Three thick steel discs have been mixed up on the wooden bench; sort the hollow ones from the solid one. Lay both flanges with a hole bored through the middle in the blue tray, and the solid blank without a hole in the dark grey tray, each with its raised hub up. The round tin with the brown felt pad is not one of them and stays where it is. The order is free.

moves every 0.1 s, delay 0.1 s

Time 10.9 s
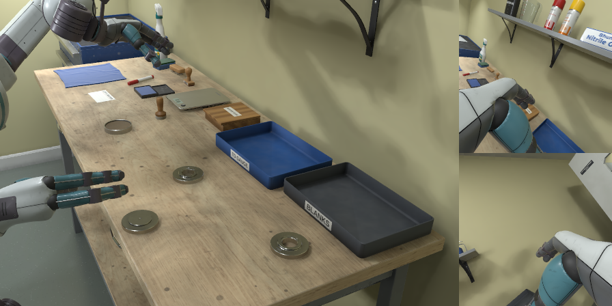C527 R442611432565523572574459446119t521486652i530630654m506630655e333710388 L454594583582558494491502400119t521513652i530370654m506370654e361571661

hold
Li499500500m500502500
Li497500500m500524498
Li494500500m500554482
Li493500499m502566454
Lm503546449
Lm502519464
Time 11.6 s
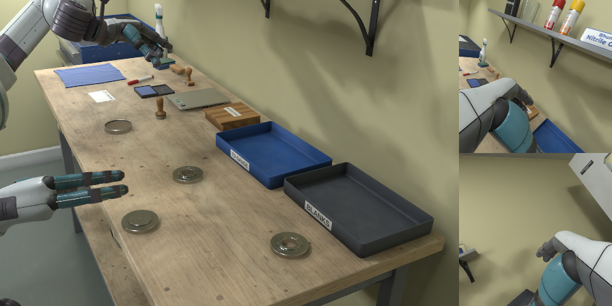C527 R442611432565523572574459446119t521486652i530630654m506630655e333710388 L454594583582557494491502400094t521514652i524372654m506426633e361571661

Lm501505486
Lm500502492
Lm500500494
Lm500500496
hold
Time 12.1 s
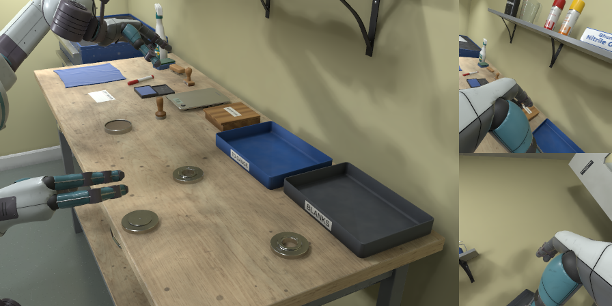C527 R442611432565523572574459446119t521486652i530630654m506630655e333710388 L454594583582558494491503400083t521514652i522374654m508446594e361571661

L500501501
L500503502500501501500
L501504503500501502500e497503502
L501505503500501502500e496502502
L500505503500501502500e497504503
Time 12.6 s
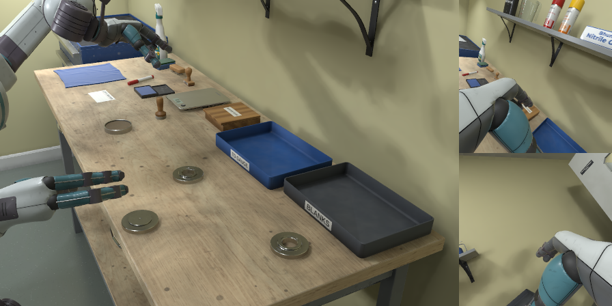C527 R442611432565523572574459446119t521486652i530630654m506630655e333711388 L454596584581559493490502401083t521514652i522374654m508446593e361572662

L500506503500501503500e497506505
L501507505500501503500e497507504
L502509505499502503500e495509505
L502509504499503503500e495510505
L501510504500503504500e496510505
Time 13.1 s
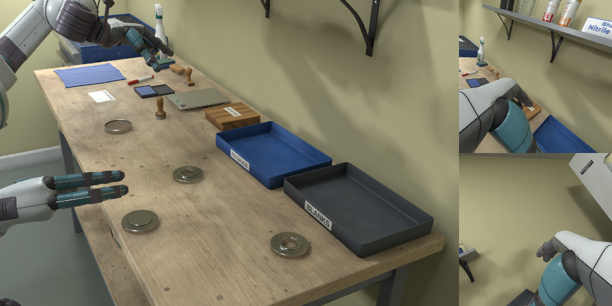C527 R442611432565523572574459446119t521486652i530630654m506630655e333710388 L454600586577563490487501401083t521514652i522374654m508446593e358577664

L501512504500503505500e497512505
L501513503499503505500e497513506
L502513503499504504500e496514506
L502514502499505504500e496514505
L502515501499505505500
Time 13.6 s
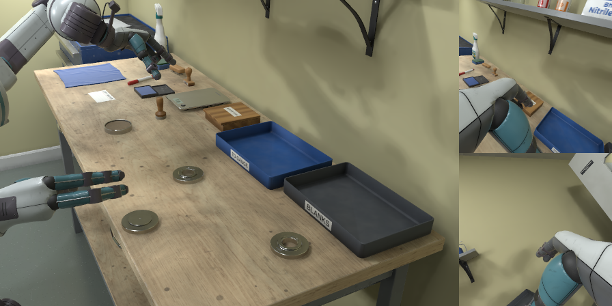C527 R442611432565523572574459447119t521486652i530630654m506630655e334710388 L455606588572568485481499402083t521514652i522374654m508446593e357582667

L502516500499505505500
L502517498499506505500
L502517497499507505500e500518504
L502517495499508506500e502521505
L503518493499509506500e503520504
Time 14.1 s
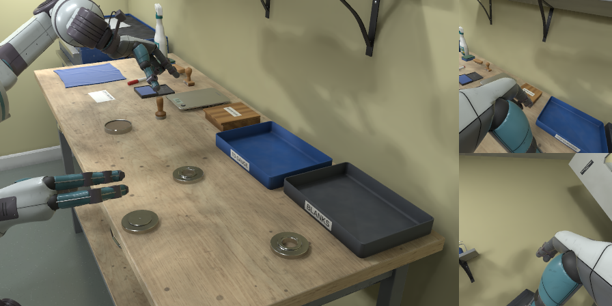C527 R442611432565523572574459447119t521486652i530630654m506630655e333710388 L455615587563574477471495404083t521514652i522374654m508446593e356591670

L503518491500509505500e504518503
L503518489499509504500e505519502
L503518487499510504500e505519502
L503517485499511504500e506517501
L502517484500512504500e507517500
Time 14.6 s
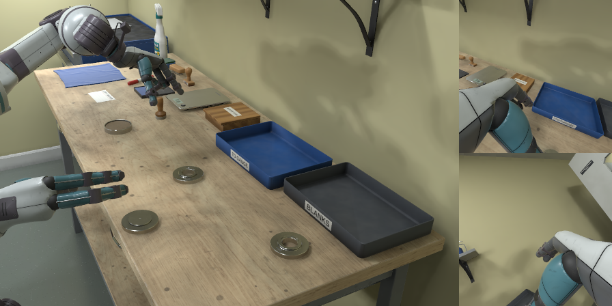C527 R442611432565523572574459446119t521486652i530630654m506630655e333710388 L457625581551579466456490411083t521514652i522374654m508446593e358601671

L502516481500512504500e510518500
L502515479500512504500e512517499
L502515478500513503500e511514498
L502515477500514503500e511514498
L501512476500514502500e512512497
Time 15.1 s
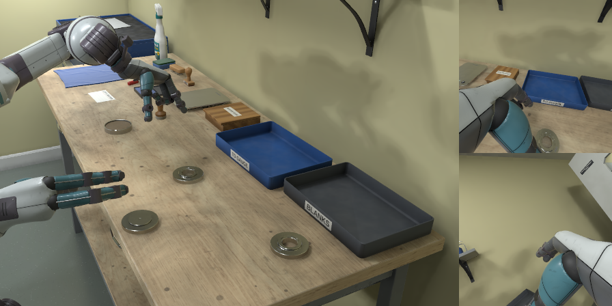C527 R442611432565523572574459446119t521486652i530630654m506630655e333711388 L457634571536582456438486423083t521514652i522374654m508446593e364610670

L500512475500514502500e514510496
L500511474501514501500
L500510473501514501500
L499510473501514501500
L499508474501514500500e515506494
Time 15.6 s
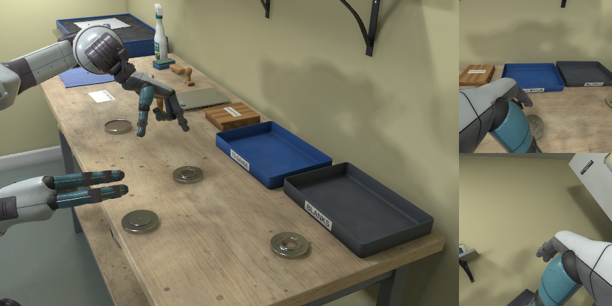C527 R442611432565523572574459446119t521486652i530630654m506630655e334710388 L457640557521584450421485441083t521514652i522374654m508446593e372616668

Re498499501 L498508474502514500500e513501494
Re500500500 L497507474502514500500e514498494
L496507472503516499500e517499492
L496506468503518499500e520498491
L496506471503516499500e518497492
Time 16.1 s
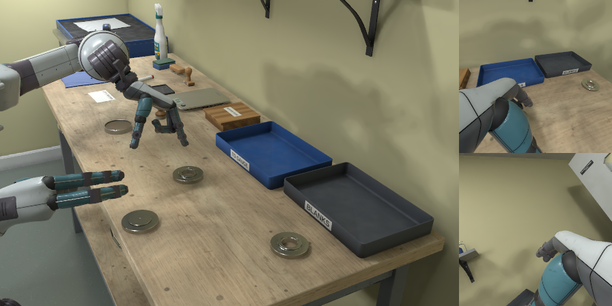C527 R442611432565523572574459446119t521486652i530630654m506630655e333710388 L455644544509586450409487461083t521514652i522374654m508446593e380618664

Re501500500 L496505477503513499500e514495493
L495504480503512498500e513494494
L495503481503512498500e513494493
L496504482503511498500e512495493
Re500500500 L497504483503511498500e510493493
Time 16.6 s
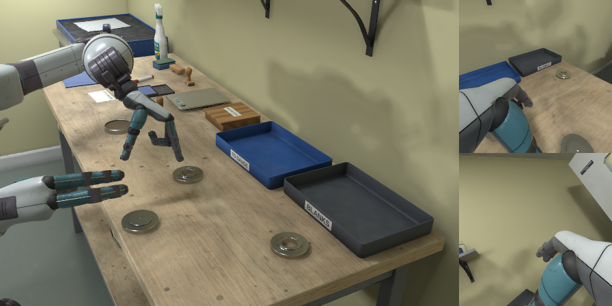C527 R442611432565523572574459446119t521486652i530630654m506630655e334710388 L453647532499589455402491485083t521514652i522375654m508446593e389616660

L496503485503510498500e508492494
Re500500500 L496502487503509498500e508491494
L496503488503509498500e508492493
L497503489503509498500e507493494
L498503490503508498500e506490495
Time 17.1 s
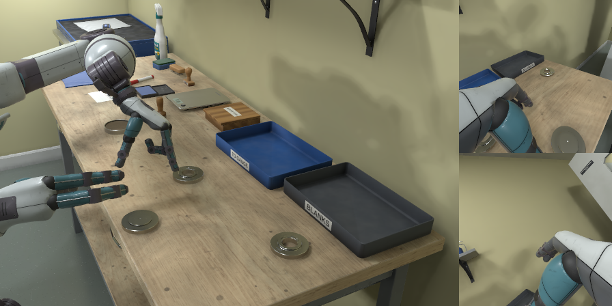C527 R442611432565523572574459446119t521486652i530630654m506630655e333711388 L451649524495592461400495503083t521514652i522374654m508446593e394611656

L498502492503507498500e505490496
L497501493503506498500e505492496
L497502494503506499500e505494496
L498502494502505499500e504493496
L499502495502504499500e503493498
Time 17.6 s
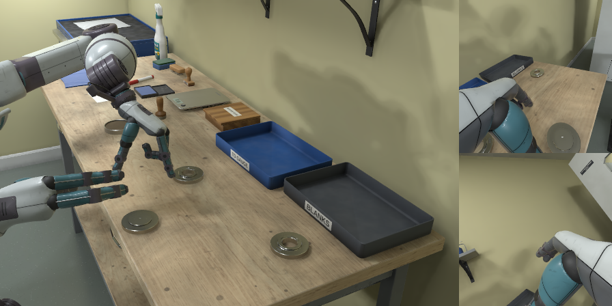C527 R442611432565523572574459446119t521486652i530630654m506630655e333710388 L449650520493594468401498516083t521514652i522374654m508446593e397607654

L499501496502504499500e503494497
L499500497502504499500e502496499
L499501498501503499500
L500501498501502499500
hold
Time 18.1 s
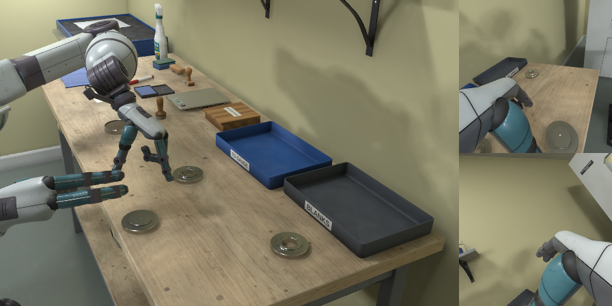C527 R442611432565523572574459446119t521486652i530630654m506630655e334711388 L449651518493595471403499522083t521514652i522374654m508446593e398604652

L499500499501501500500e500494500
L499500500e499495501
hold
hold
hold
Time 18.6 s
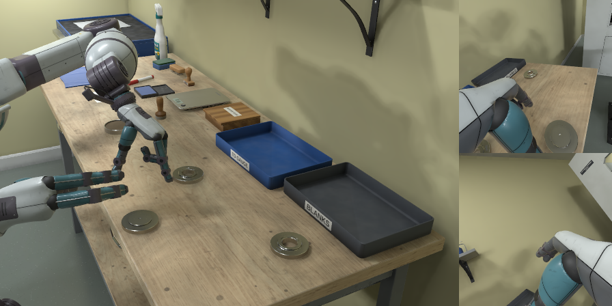C527 R442611432565523572574459446119t521486652i530630654m506630655e333711388 L449651518492596472403499524083t521514652i522374654m508446593e399603652

L499505494503500499500t500498500i500501500
L498511488507500498500t500495501i500502500
L497518479511500497500t500495501
L497524474514500496500t500496501i499498499
L497529474514500496500
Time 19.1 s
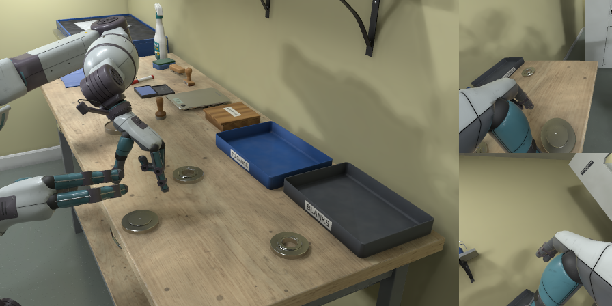C527 R442611432565523572574459446119t521486652i530630654m506630655e334710388 L448656512495599483403500524075t522509653i522382656m508446593e407600645

L497531478513500496500e537488455
L497530486509500497500e526494467
L498529493
L499525498502500500500
L499520500
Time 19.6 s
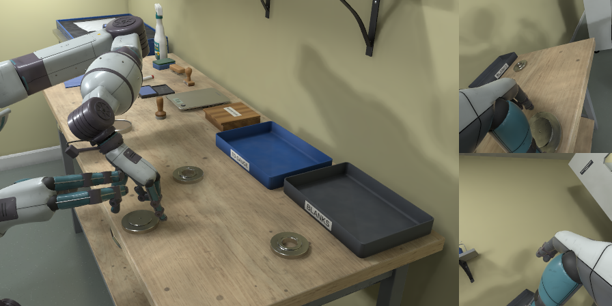C527 R442611431565523572574459446119t521486652i530630654m506630655e334711388 L447672505500600500403500524072t522507653i521383656m508446593e423596626

L500514499
L499510499
L499507500i501493498
L500506501500500501500t500498500i501494498
Lt500495500i501499499
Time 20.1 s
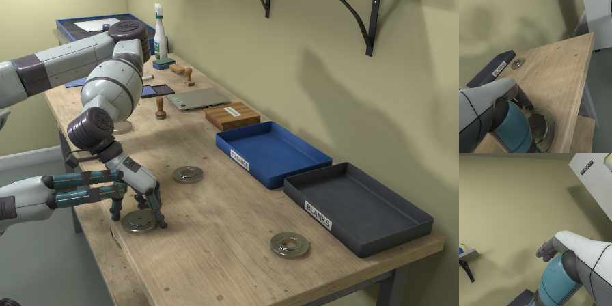C527 R442611432565523572574459446119t521486652i530630654m506630655e334711388 L447677504501600500403501524072t521507653i520382656m508446593e425599624

Li501502499
Lt500494500i501504498
Lt500493501i501505499
Lt500492501i501503500
Lt500495501i501504501
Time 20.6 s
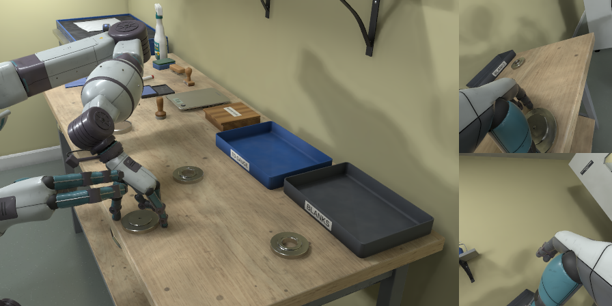C527 R442611432565523572574459446119t521486652i530630654m506630655e334711388 L447676504501600500403501524072t521505653i521380654m508446593e425599624

Lt500485502i501516502m500500498
Lt501473502i502528502m500501496
Lt501463500i503537500
Lm500500496
Lt502470498i504530498m500500496
Lt502470498m500500496
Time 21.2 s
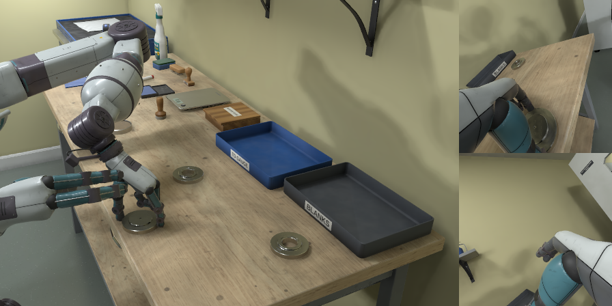C527 R442611432565523572574459446119t521486652i530630654m506630655e334711388 L447676504501600500403501524057t521496654i521390655m508446588e425599625

Lt502469498m500500496
Li503531497m500500496
L500505500
L500499500m500500497
L500490501e498493500
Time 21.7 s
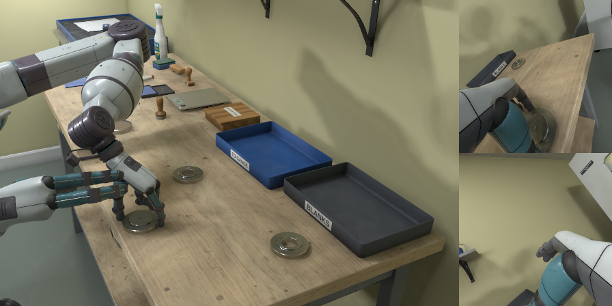C527 R442611432565523572574459446119t521486652i530630654m506630655e334711388 L447676504501600500403501524057t521496654i521390655m508446582e425599625

L501479501t501468498i503532498m500499498e496488501
L506467501e493483505
L511462502m500498499
L517468502
L518480503
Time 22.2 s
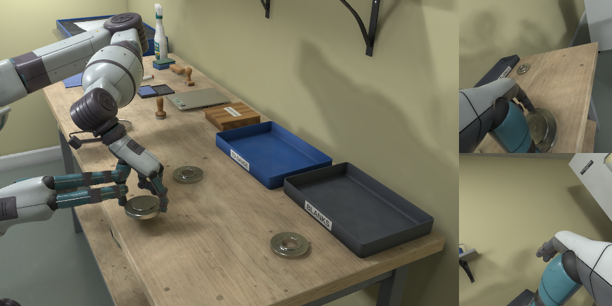C527 R442611432565523572574459446119t521486652i530630654m506630655e334711388 L450663505500600500403500524058t522496654i521390655m508445579e422594626

L512491502
hold
hold
hold
hold
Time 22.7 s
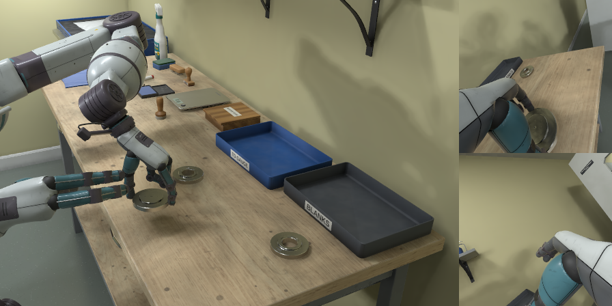C527 R442611432565523572574459446119t521486652i530630654m506630655e334711388 L455661506500600500403500524058t521496654i521390655m508444579e421593627

L508498502500499500500
L519498503500498500500
L532497505500496500500e501500499
L542497507500495500500e501498499
L550496509500494499500e503501496
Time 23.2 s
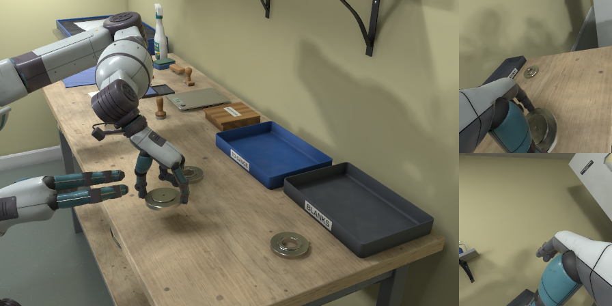C527 R442611432565523572574459446119t521486652i530630654m506630655e334711388 L464660507499600500402499520058t522496654i521390655m508444579e421593627

L555496509500494499500e505502494
L556496509500494499500e506500492
L557496509500494499500e507499490
L556496509500494499500e508499488
L556496510500494499500e510501485
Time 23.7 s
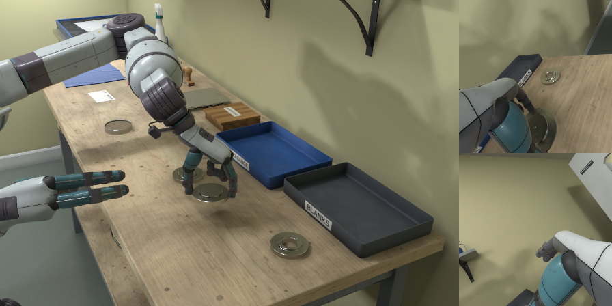C527 R443611432565523572574459446119t521486652i530630654m506630655e334710388 L494660513499600500400499509058t521496654i521390655m508444579e424594623

L556496509500494498500e511501483
L556496509500493498500e512502481
L556496509500493499500e512500479
L556496509500494499500e513500476
L557495509500494498500e513502475
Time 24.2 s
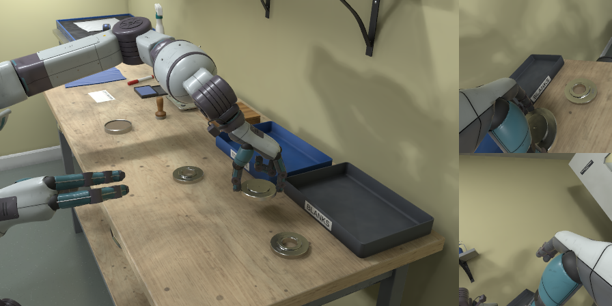C527 R443611432565523572574459446119t521486652i530630654m506630655e334710388 L524659518498600500400498497058t522496654i521390655m508444579e431594613

L556496509500494498500e514504472
L556496509500493498500e515505468
L556496509500493498500e515504464
L557495508500494498500
L556496508500494498500
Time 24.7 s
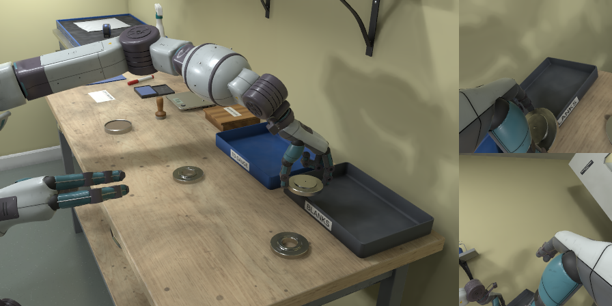C527 R443611432565524572574459446119t521486652i530630654m506630655e333710388 L554659524498600500401498486058t521496654i521390655m508444579e439597597

L550504507500494498500
L543513506501495498500
L531522504501497498500
L518527502501498498500
L508526501
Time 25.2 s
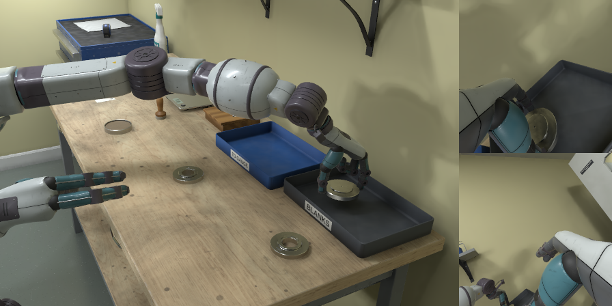C527 R443611432565524572574459446119t521486652i530630654m506630655e334710388 L576666527498600500403498478058t521496654i521390655m508444579e446606573

L502521500
L500514500500500498500
L499511500t500476499i502524499
L499507500t500492500i501508500
Lt500501500i501500500
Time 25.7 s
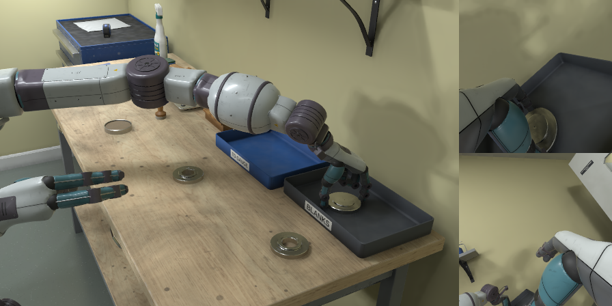C527 R442611432565523572574459446119t521486652i530630654m506630655e333710388 L577675528501600500403500477058t522496654i521390655m508444579e447611570

Li500499500
Lt500501500
Li500499500
Lt500502500i500497500
Lt500506500i500492500m500501504
Lt500508500i500491500m500500507
Lt500508500i501493500m500500507
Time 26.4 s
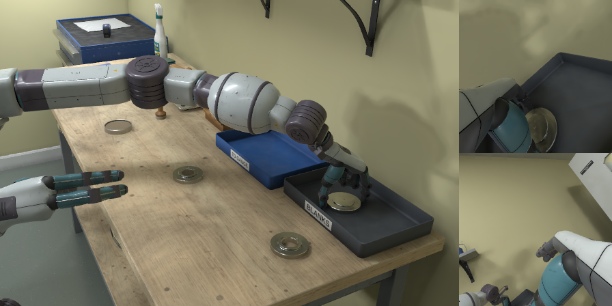C527 R442611432565523572574459446119t521486652i530630654m506630655e333710388 L577675528500600500403500477067t521501654i521382655m508445581e447612570

Lt500506499i501499500m500500507
Lt501500500i500502500m500501507
Lt500490502i500510502m500501503
Lt500481503i501519503m500501498
Lt501477502i502522502m500500496
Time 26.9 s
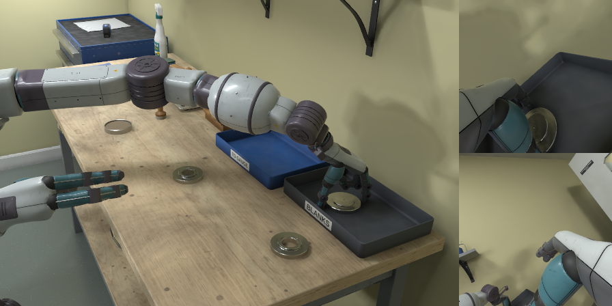C527 R442611432565523572574459446119t521486652i530630654m506630655e333710388 L577675528501600500403501477070t521504654i521382655m508446591e447612570

L500504500t501485501i501513501m500500496
L500497500499500501500t500494500i500504500m500500496
L499484500497500500500t500502499i500497499m500500496
L497465499494500499500t500508499i500492499m500500496
L491453497491501499500t500508499i500491499m500500499
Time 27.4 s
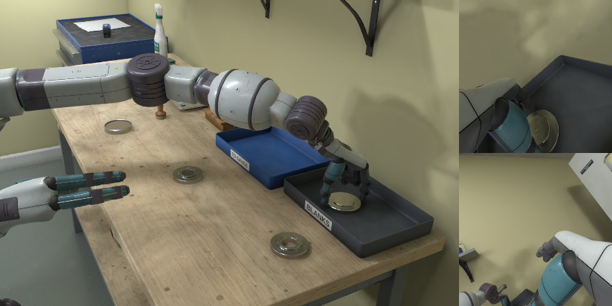C527 R443611432565523572574459446119t521486652i530630654m506630655e333710388 L577671528501600497403500477059t521497655i522388656m508446584e447610572

L482460492487502498500t500507499i500492499m500501509
L473475486483502498500
L466493482481502498500m500499508e485498555
L461505479481502498500e484503552
L459512477481502498500e484513547
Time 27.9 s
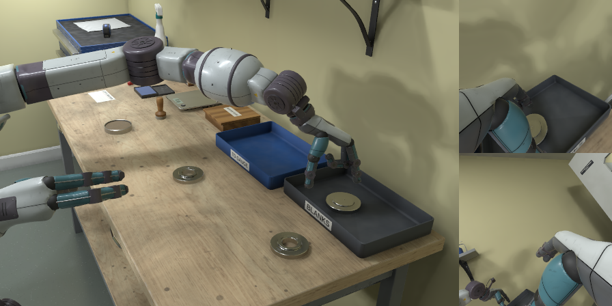C527 R442611432565523572574459446119t521486652i530630654m506630655e333711388 L565656520506596471402500480073t521505654i522378655m508446593e441603593

L458514476480502498500e484518543
L459516477480502498500e484520539
L460515477480503498500e485519533
L461517478482503499500
L465513479483502499500
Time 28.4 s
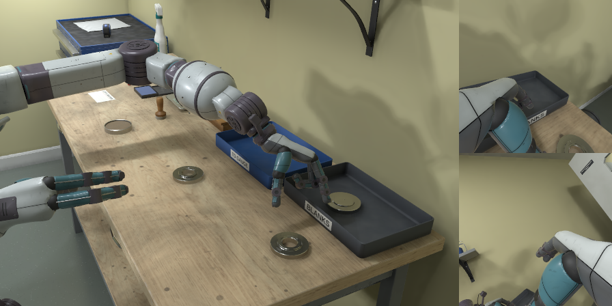C527 R442611432565523572574459447119t521486652i530630654m506630655e334711388 L544662506509580441401500484073t521505654i522378655m508445593e433611614

L472513484487502499500
L481509488490502499500
L490505494
L496502498
hold
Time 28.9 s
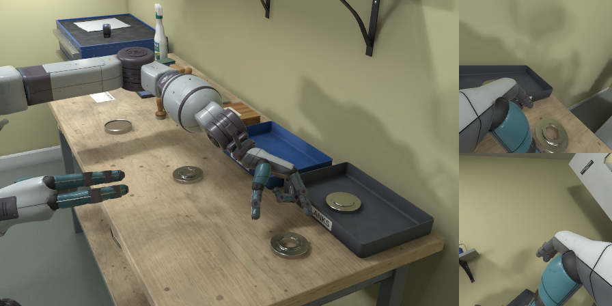C527 R442611432565523572574459447119t521486652i530630654m506630655e333710388 L534665499510569428401499486073t521505654i522378655m508445593e428619622

hold
L502501492498500500500
L505502483496499500500
L507506474495499500500
L507510470495499499500e512511479
L505516476496500499500e509513483
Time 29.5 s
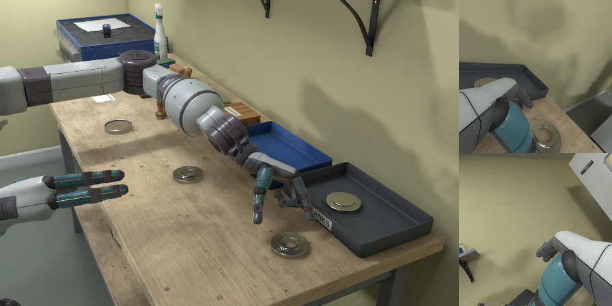C527 R442611432565523572574459446119t521486652i530630654m506630655e333710388 L535666493510565425401498485073t521505654i522378655m508445593e431621618

L503521485497500499500e506515488
L502522494e503515493
L500519498e501512497
L500513501499499500500e500509499
L500509501
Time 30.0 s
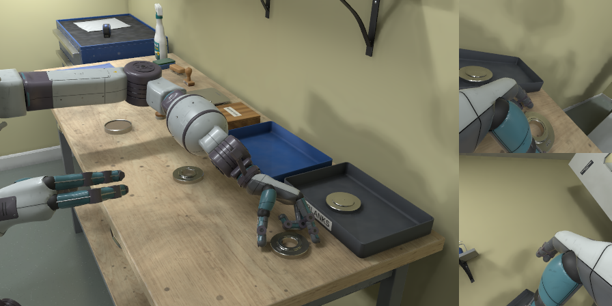C527 R442611432565523572574459446119t521486652i530630654m506630655e334710388 L537676485511562422401499485073t521505654i522378655m508445593e434627612

L500506500
hold
Li497501500
L501505500t498498500i498504500
Lt498496500i498505500
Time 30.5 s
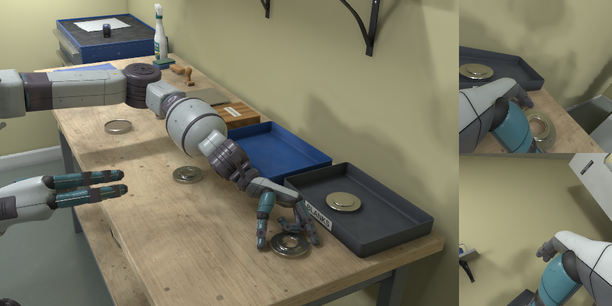C527 R442611432565523572574459446119t521486652i530630654m506630655e333710388 L537677485512561422401499485073t523506654i523378655m508445593e434629612

hold
Lt498495500i498507500
Lt498495500
Lt498495500i498507500
Lt498494500i498507501
Lt498488501i499514502m500500498
Lt499477501i500526501m500501496
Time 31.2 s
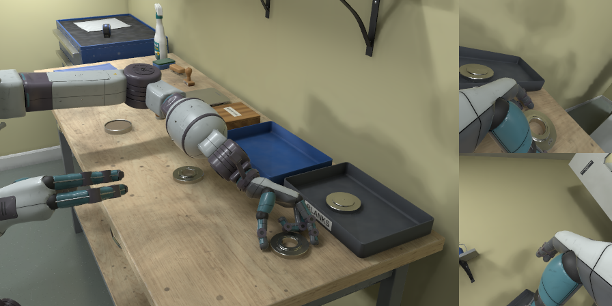C527 R442611432565523572574459446119t521486652i530630654m506630655e333710388 L537677485512561422401500485066t524500653i523382654m508445593e434629612

Lt499474500i500530500
Lt499471498i501531498m500500496
Lm500500496
Lt499471497i501532497m500500496
Lm500500496
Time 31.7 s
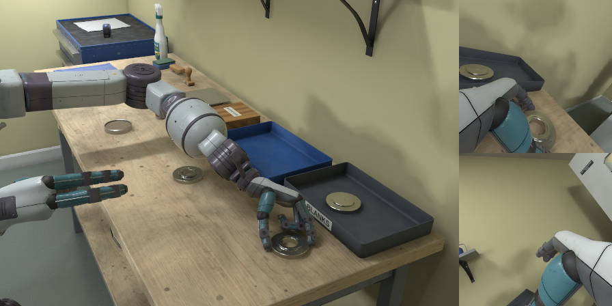C527 R442611432565523572574459446119t521486652i530630654m506630655e333710388 L537677485512561422401500485055t524493654i523389655m508446587e434629612

L500503500m500500496
L500500500
L500492500m500500496
L499483500
L499471500t502470498m500499497
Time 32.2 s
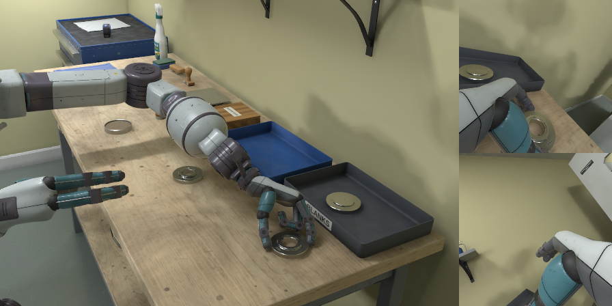C527 R443611432565523572574459446119t521486652i530630654m506630655e333710388 L537676485511562422401499484055t520494653i522390655m509446581e434629612

L499462500
L499461501e500478502
L500468501t505469498i503530498
L500479500
hold
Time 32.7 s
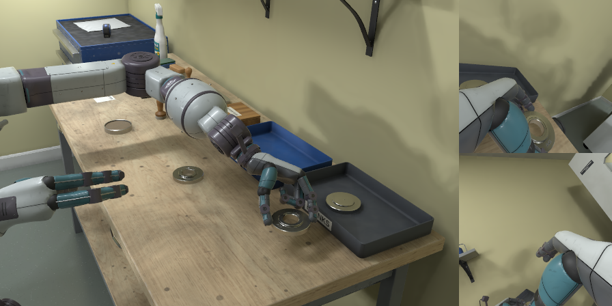C527 R442611432565523572574459446119t521486652i530630654m506630655e333710388 L537659485511561422401499485056t521494653i521390655m509445579e433620613

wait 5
L499498501
hold
hold
hold
L500498508500499500500
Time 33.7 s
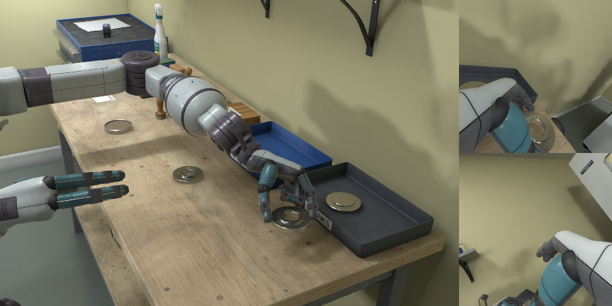C527 R443611432565523572574459446119t521486652i530630654m506630655e333710388 L537658485511562422401498485056t521494653i521390655m509445579e433619614

L501498517500498500500
L501498530500496500500
L501497539500495500500
L502497548500494500500e483498527
L503498552500494500500e480498530
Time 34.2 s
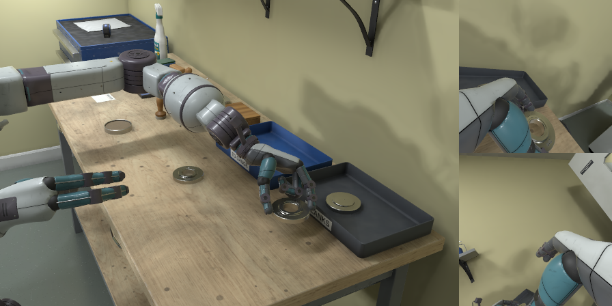C527 R443611432565523572574459446119t521486652i530630654m506630655e333710388 L538658496515562423402498479056t521494653i521390655m509445579e429620621

L503499553500493500500e479499529
L503499553500493500500e478500528
L503496553500493499500e478498526
Re500501500 L502499554500493500500e478499525
L503498553500493500500e478499524
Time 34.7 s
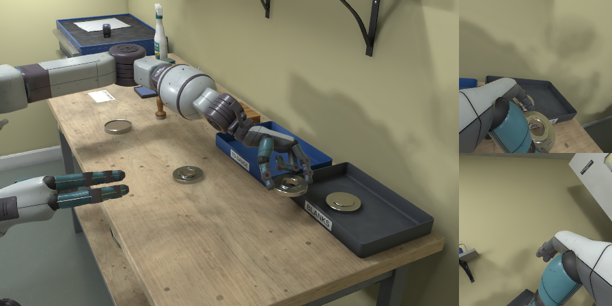C527 R443611432565523572574459447119t521486652i530630654m506630655e333710388 L540658524525562425406499467056t521494653i521390655m509445579e418619636

L504498553500493500500e480500521
L503497553500493500500e478498521
L502498554500493500500
L502499553500493500500
L503503551500493500500
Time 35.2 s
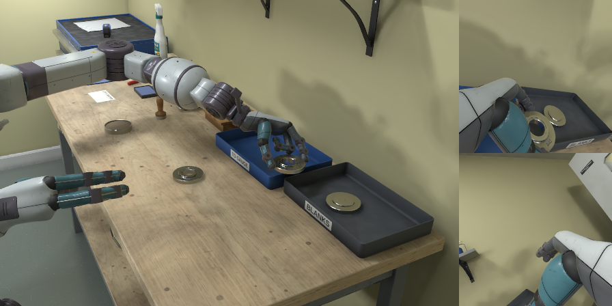C527 R443611432565523572574459447119t521486652i530630654m506630655e333710388 L542657553535561429411499455056t521494653i521390655m509445579e406619647

L503510544500494500500
L502519535500495500500
L501525522
L500528514500498500500
L500525505
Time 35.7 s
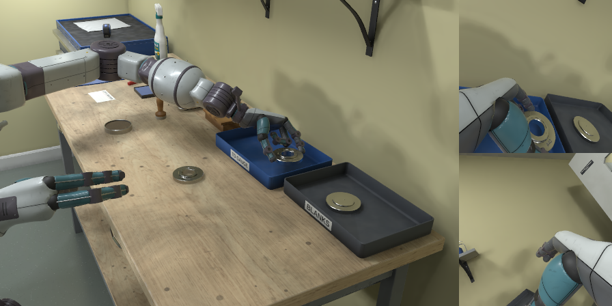C527 R442611432565523572574459446119t521486652i530630654m506630655e333710388 L543665574541561433415499447056t521494653i521390655m509445579e399622653

L499521502e503503498
L499514500t505469498m500499500
L499509500t504477499i502523499
Lt501492500i500508500m501500500
L499503500t499500500i499500500m500501500
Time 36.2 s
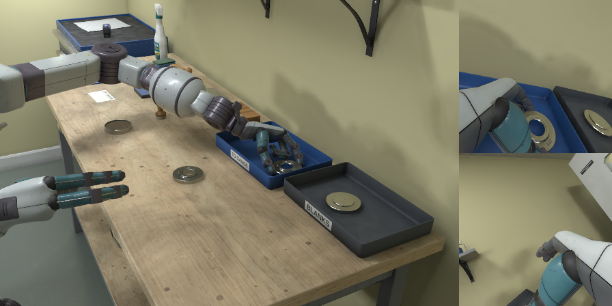C527 R442611432565523572574459446119t521486652i530630654m506630655e333710388 L543675576542561433416499446056t522494653i522390655m508444579e399624653

Lt499501500i499500500
Li500499500
Lt499500500
Lt500502500i500497500
Lt500507500i499493500m500501504
Lt500508500i499491500m500500507
Lt500505500i499492499m500500507
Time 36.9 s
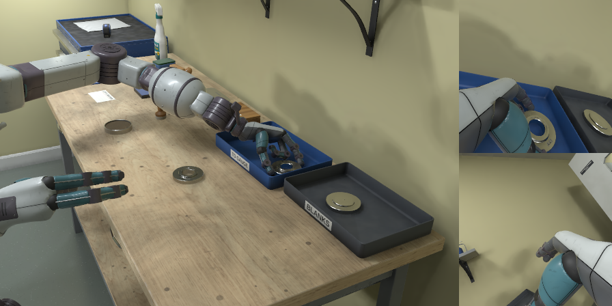C527 R442611432565523572574459446119t521486652i530630654m506630655e333710388 L543675575542561433416499446063t522499653i522386655m509445580e399624653

Lt500501500i499495499m500500508
Lt500499500i499498499m500500508
Lt499496501i499504501m500500505
L501501500t500491501i500511502m500500499
Lt500486501i500516502m500500496
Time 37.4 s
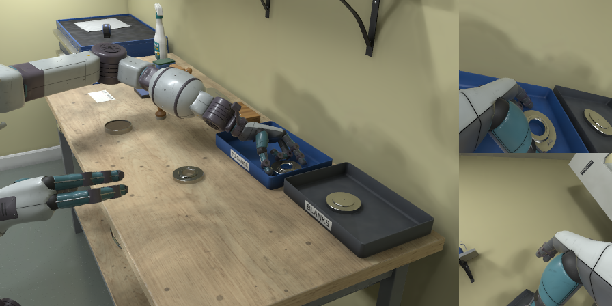C527 R442611432565523572574459446119t521486652i530630654m506630655e333710388 L543676575542561433416499446071t522504653i522378654m509446592e399624653

L500500500
L500491500501501501500t499497501i499504501m500501500
L500478500501503501500t499505500i499495500m500500503
L496460501502505501500t500510499i500490499m500500504
L489452502503507501500t500510498i500490498
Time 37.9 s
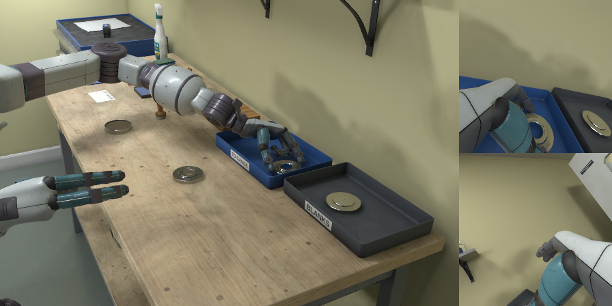C527 R443611432565523572574459446119t521486652i530630654m506630655e333710388 L543672575540562433415499448058t521496655i522388657m509446590e399623653

L474458502503508501500
L459473504503508502500
L449490506502507502500t500501500
L446502506502507501500
L445509505502506501500
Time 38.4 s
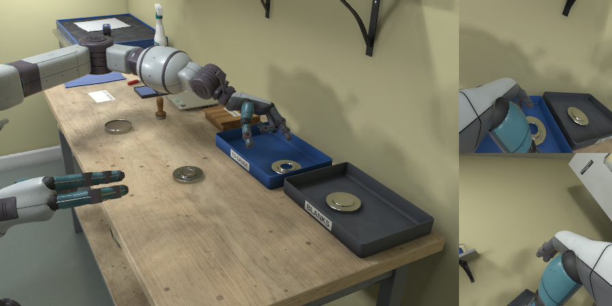C527 R442611432565523572574459446119t521486652i530630654m506630655e333710388 L527655577531566432409500458073t521506653i522378655m509446593e386619661

L445510505501506501500
L445510505501506502500
Re500501500 L444510505501506502500e455504516
L444510505502506501500e454506514
R500500500 L445510505502506501500e453505512
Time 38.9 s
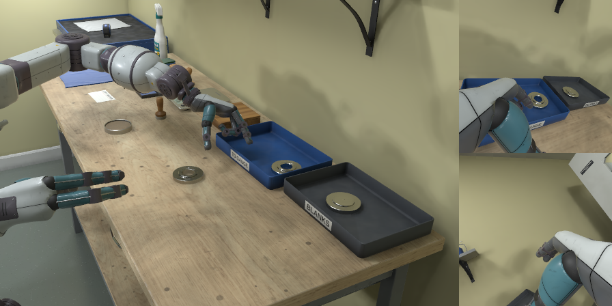C527 R442611432565523572574459447119t521486652i530630654m506630655e333711388 L494660580523569431405500468073t521506653i522378655m509446593e358621673

L448511505501506502500e455502509
L452509504501506502500e459502507
L462508504
L474506503501503501500
L487504501
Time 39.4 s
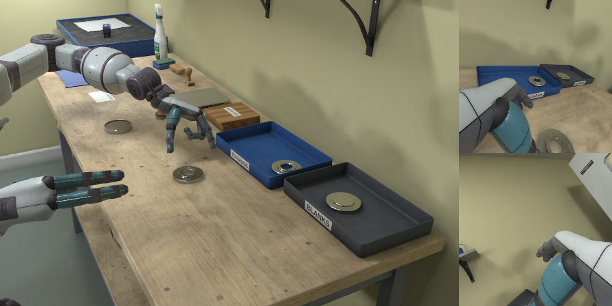C527 R442611432565523572574459447119t521486652i530630654m506630655e333710388 L472664582517571432403500475073t521506653i522378655m509446593e341622676

hold
hold
hold
hold
L499500500
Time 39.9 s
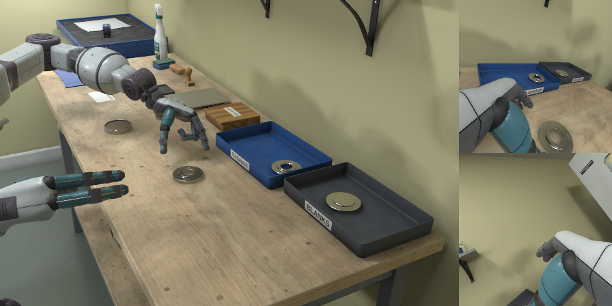C527 R442611432565523572574459447119t521486652i530630654m506630655e333710388 L468665582515572432403499477073t521506653i522378655m509446593e338621676

hold
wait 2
L502501491498500500500
L503502481496500499500
L505505471495500499500
L506509467495500499500
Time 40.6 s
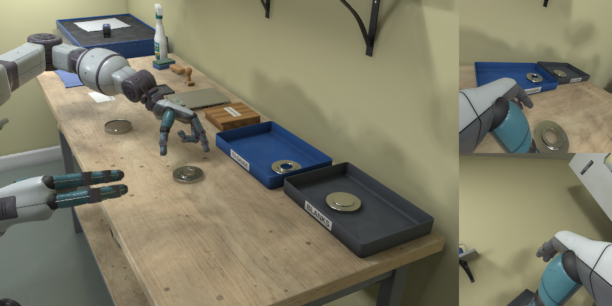C527 R442611432565523572574459446119t521486652i530630654m506630655e333710388 L469665578516570430403499477073t521506653i522378655m509446593e340621676

L505517473495500499500
L502523484
Re500500500 L500524493e508505498
L500520498
L500514500
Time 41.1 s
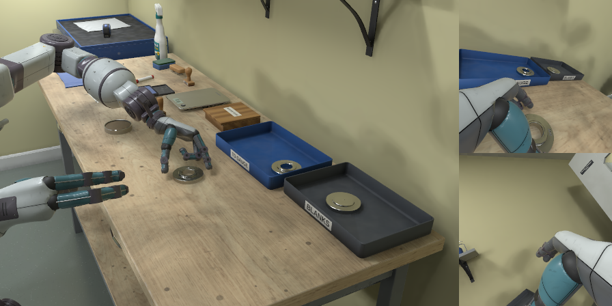C527 R442611432565523572574459446119t521486652i530630654m506630655e333710388 L471674567516565426403499477073t521506653i522378655m509446593e349622674

L500510500
L500507500
Lt499497500i499502500
Lt498494500i499506500
Li498506500
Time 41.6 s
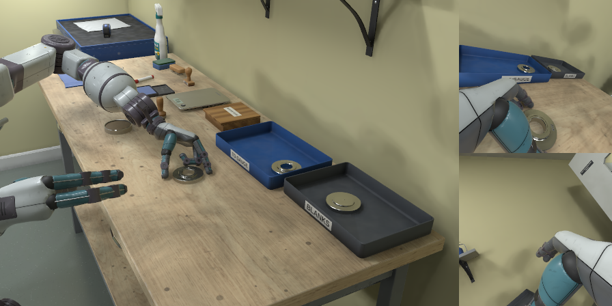C527 R442611432565523572574459446119t521486652i530630654m506630655e333710388 L471677567517565426403500477074t524506653i523377654m509446593e350623674

Lt497493500i498507500
L500505500500500501500t497493501i498509501
Lt497486501i498516502m500500499
Lt498474501i500527502m500500496
Lt498470500i500532501
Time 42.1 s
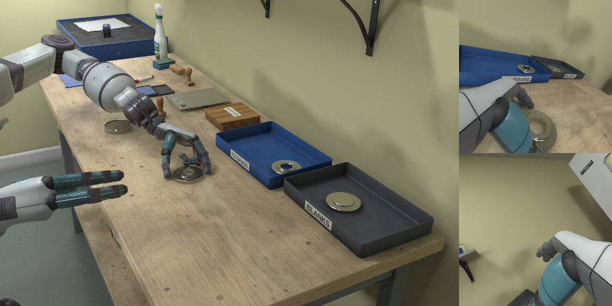C527 R442611432565523572574459446119t521486652i530630654m506630655e333711388 L471677567518564425403500477061t525497654i524384655m509446592e350623674

Lt498473498i500529499m500500496
Lt498471497i500531498m500500496
Lt498471497m500500496
Lt498471497i500532497m500500496
Lm500500496
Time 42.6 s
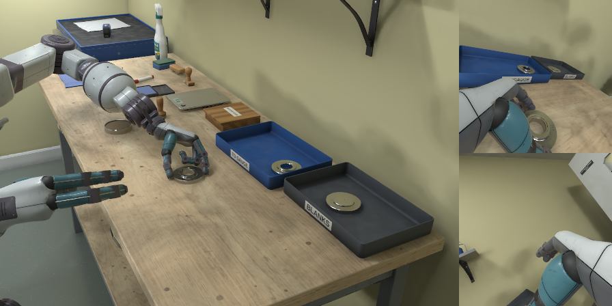C527 R442611432565523572574459446119t521486652i530630654m506630655e333711388 L471677567518564425403500477054t525492654i524388655m509446585e350623674

L500502500
L500497500m500500496
L500488500
L501477501
L506467503t503470498i503531499m500499499
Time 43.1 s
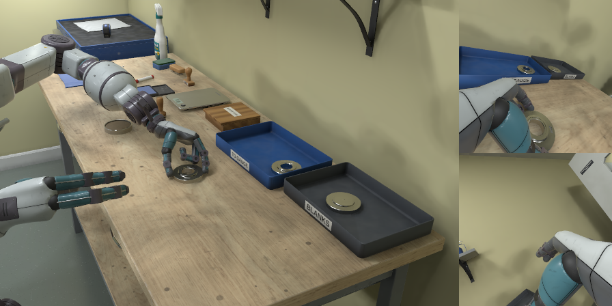C527 R443611432565523572574459446119t521486652i530630654m506630655e334711388 L471674567517565426403499477055t521493654i521389655m509446579e349622674

L511464506
L515472508
L515482509
L509492506
L503496503t504469497i503530498
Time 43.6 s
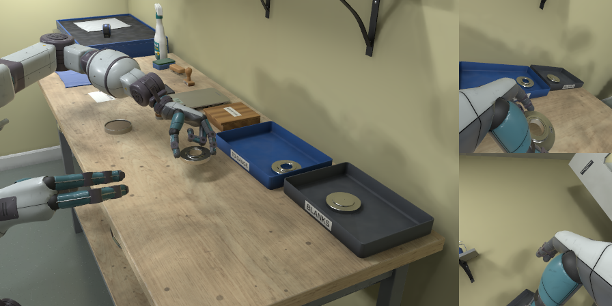C527 R443611432565523572574459446119t521486652i530630654m506630655e333710388 L477661570517565426403499477055t521493654i521389655m509445579e351621674

hold
hold
L507498504500498500500
L515498509500497500500
L526497515500495500500e512502498
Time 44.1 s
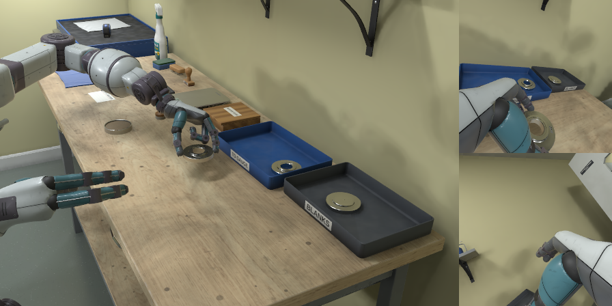C527 R442611432565523572574459446119t521486652i530630654m506630655e333710388 L479661572518565426403499476055t521493654i521389655m509445579e351620674

L535497520500493500500t505469497e516502496
L542496523500491500500e520500494
L545494525500490499500e523498493
L546494527500490499500
L546495527500490499500
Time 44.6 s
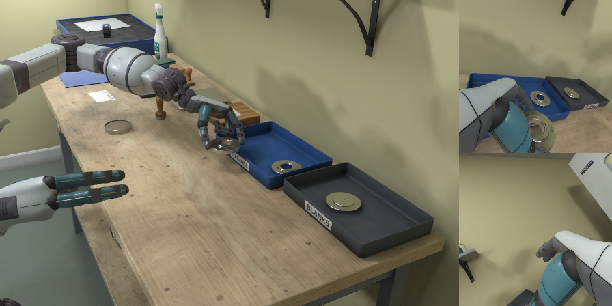C527 R443611432565523572574459446119t521486652i530630654m506630655e334711388 L500660583527565429407498463055t523493654i521389655m509445579e361620672

L547496527500490500500
L546497526501490500500
L541506524501491499500
L534515520500492499500t502470497
L523523514500494499500
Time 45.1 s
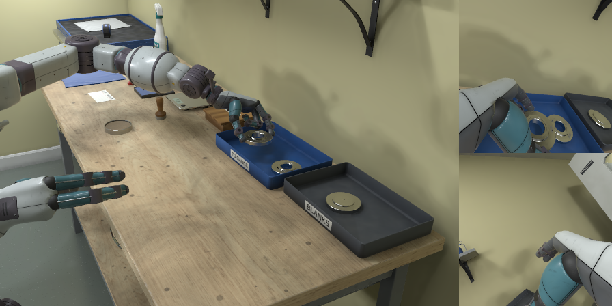C527 R443611432565523572574459446119t521486652i530630654m506630655e334711388 L524661597538565434414498449055t523493654i521389655m509445579e374620667

L513527508501496499500
L505526504e507501497
L501521501e505500498
L500514500e503500499
L499511500t502477499i502523500e502500500
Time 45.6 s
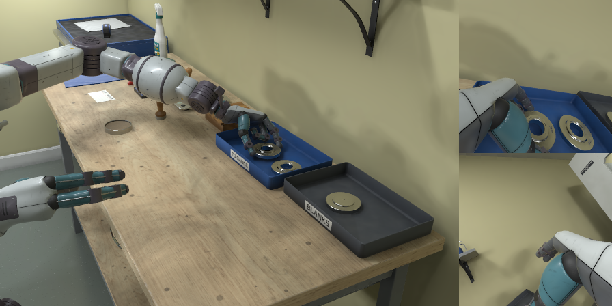C527 R443611432565523572574459446119t521486652i530630654m506630655e333710388 L529674600541565436416499445055t522493653i521389655m509445579e380621664

L499505500t501492500i501508500
Lt500501500i499500500
L500503500i499500500
Li499499500
Lt500501500i499499500
Lt500502500i499497500
Lt500508500i499492500m500501504
Lt499508500i499490500m500501508
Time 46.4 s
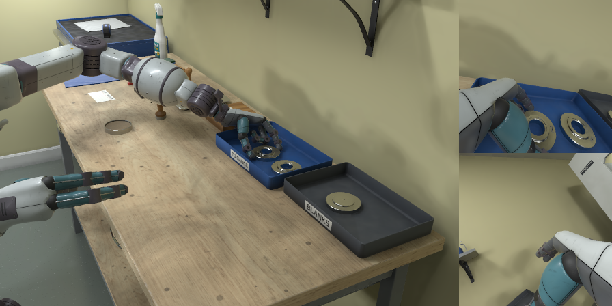C527 R442611432565523572574459446119t521486652i530630654m506630655e334711388 L529675600542565436417500445060t522496653i521387655m509445579e381621664

Lt499505500i499491499m500502509
Lt499501500i500495499m500500508
Li500502500m500499507
Lt499496501i501506502m500499504
Lt499486502i501514503m500500499
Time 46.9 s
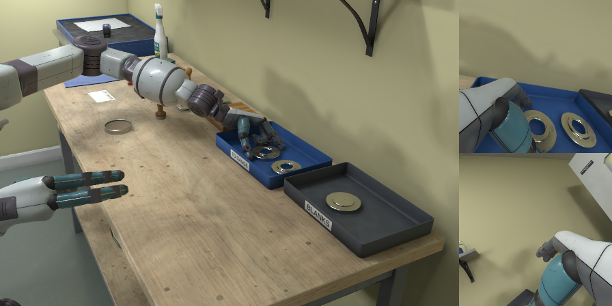C527 R442611432565523572574459446119t521486652i530630654m506630655e334711388 L529676600542565436417499445071t523503654i521377655m509446591e381621664

Lt500476501i501522503m500500496
L500500500t499478501i500522502
L500493500t499488500i500511501m500500496
L500481500t500494500i500505500
L498464500t502498500i501501500m500500501
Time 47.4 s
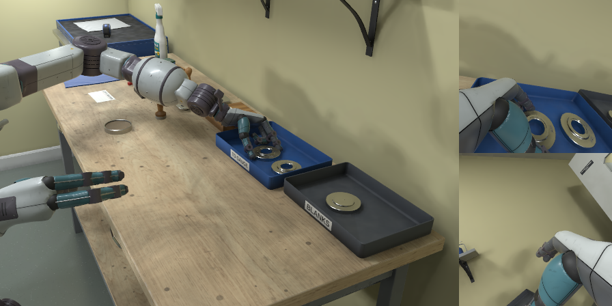C527 R442611432565523572574459446119t521486652i530630654m506630655e334711388 L529675600542565436417499445055t521493655i522389657m509446588e380621664

L492454499t501507500i500493499m500500503
L483453496t500516499i500486498m500500504
L472459494t499512499i499491498m500500504
L462468493t499511499i499491498
L455476491t499507499i499494498
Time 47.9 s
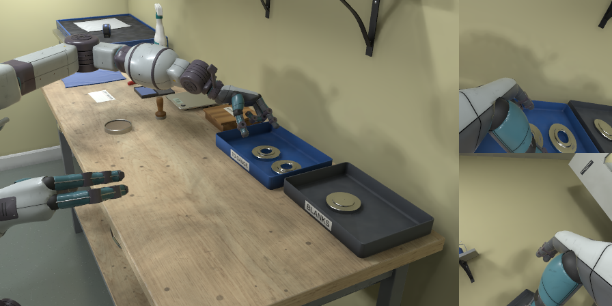C527 R442611432565523572574459446119t521486652i530630654m506630655e334711388 L522654598542565436417499444067t522501654i522381656m509446591e373619668

L452482490t500508499i500492498m500500501
L452485489t500503499i500497499
Re500500500 L454488490t500505499i500496499e467507509
L458489491t499500500i500501500e470508507
L468491493t500502499i500498499
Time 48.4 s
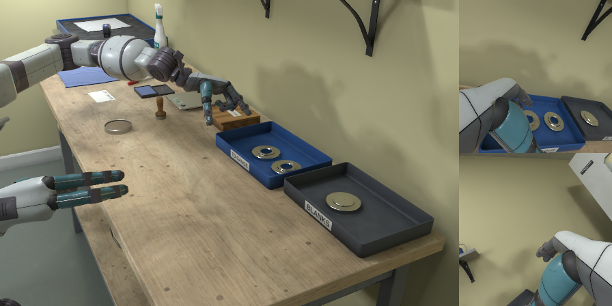C527 R442611432565523572574459447119t521486652i530630654m506630655e334711388 L498644593542565437417500444081t522511653i521373653m509446593e355621673

L478494495t500502499
L489498497
hold
L500500500
hold
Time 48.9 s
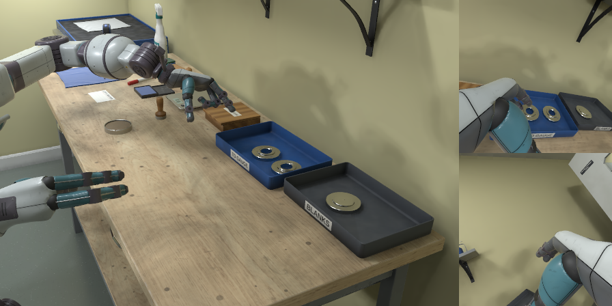C527 R442611432565523572574459446119t521486652i530630654m506630655e333710388 L488641591542565436417499444085t521514652i521371652m509446593e348622675

hold
hold
L501500500
hold
L501500500
hold
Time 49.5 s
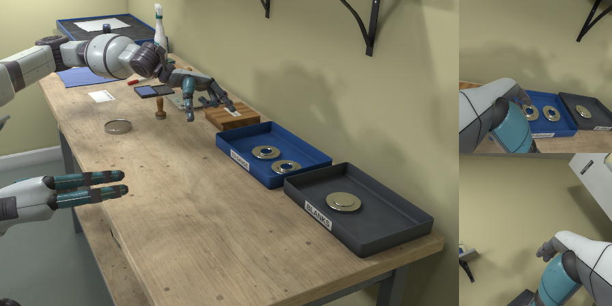C527 R442611432565523572574459446119t521486652i530630654m506630655e333710388 L488640591542565436417499445085t521514651i521371652m509446593e348622675

hold
hold
hold
hold
hold
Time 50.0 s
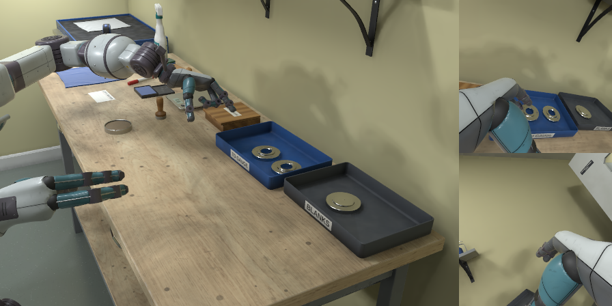C527 R442611432565523572574459446119t521486652i530630654m506630655e333710388 L488640591542565436417499445085t521514651i521371652m509446593e348622675

hold
hold
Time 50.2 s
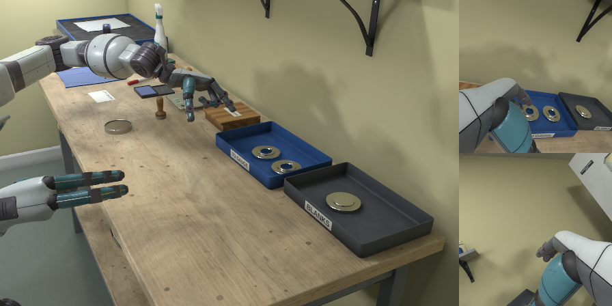C527 R442611432565523572574459446119t521486652i530630654m506630655e333710388 L488640591542565436417499445085t521514651i521371652m509446593e348622675

hold
hold
hold
hold
hold
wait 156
done
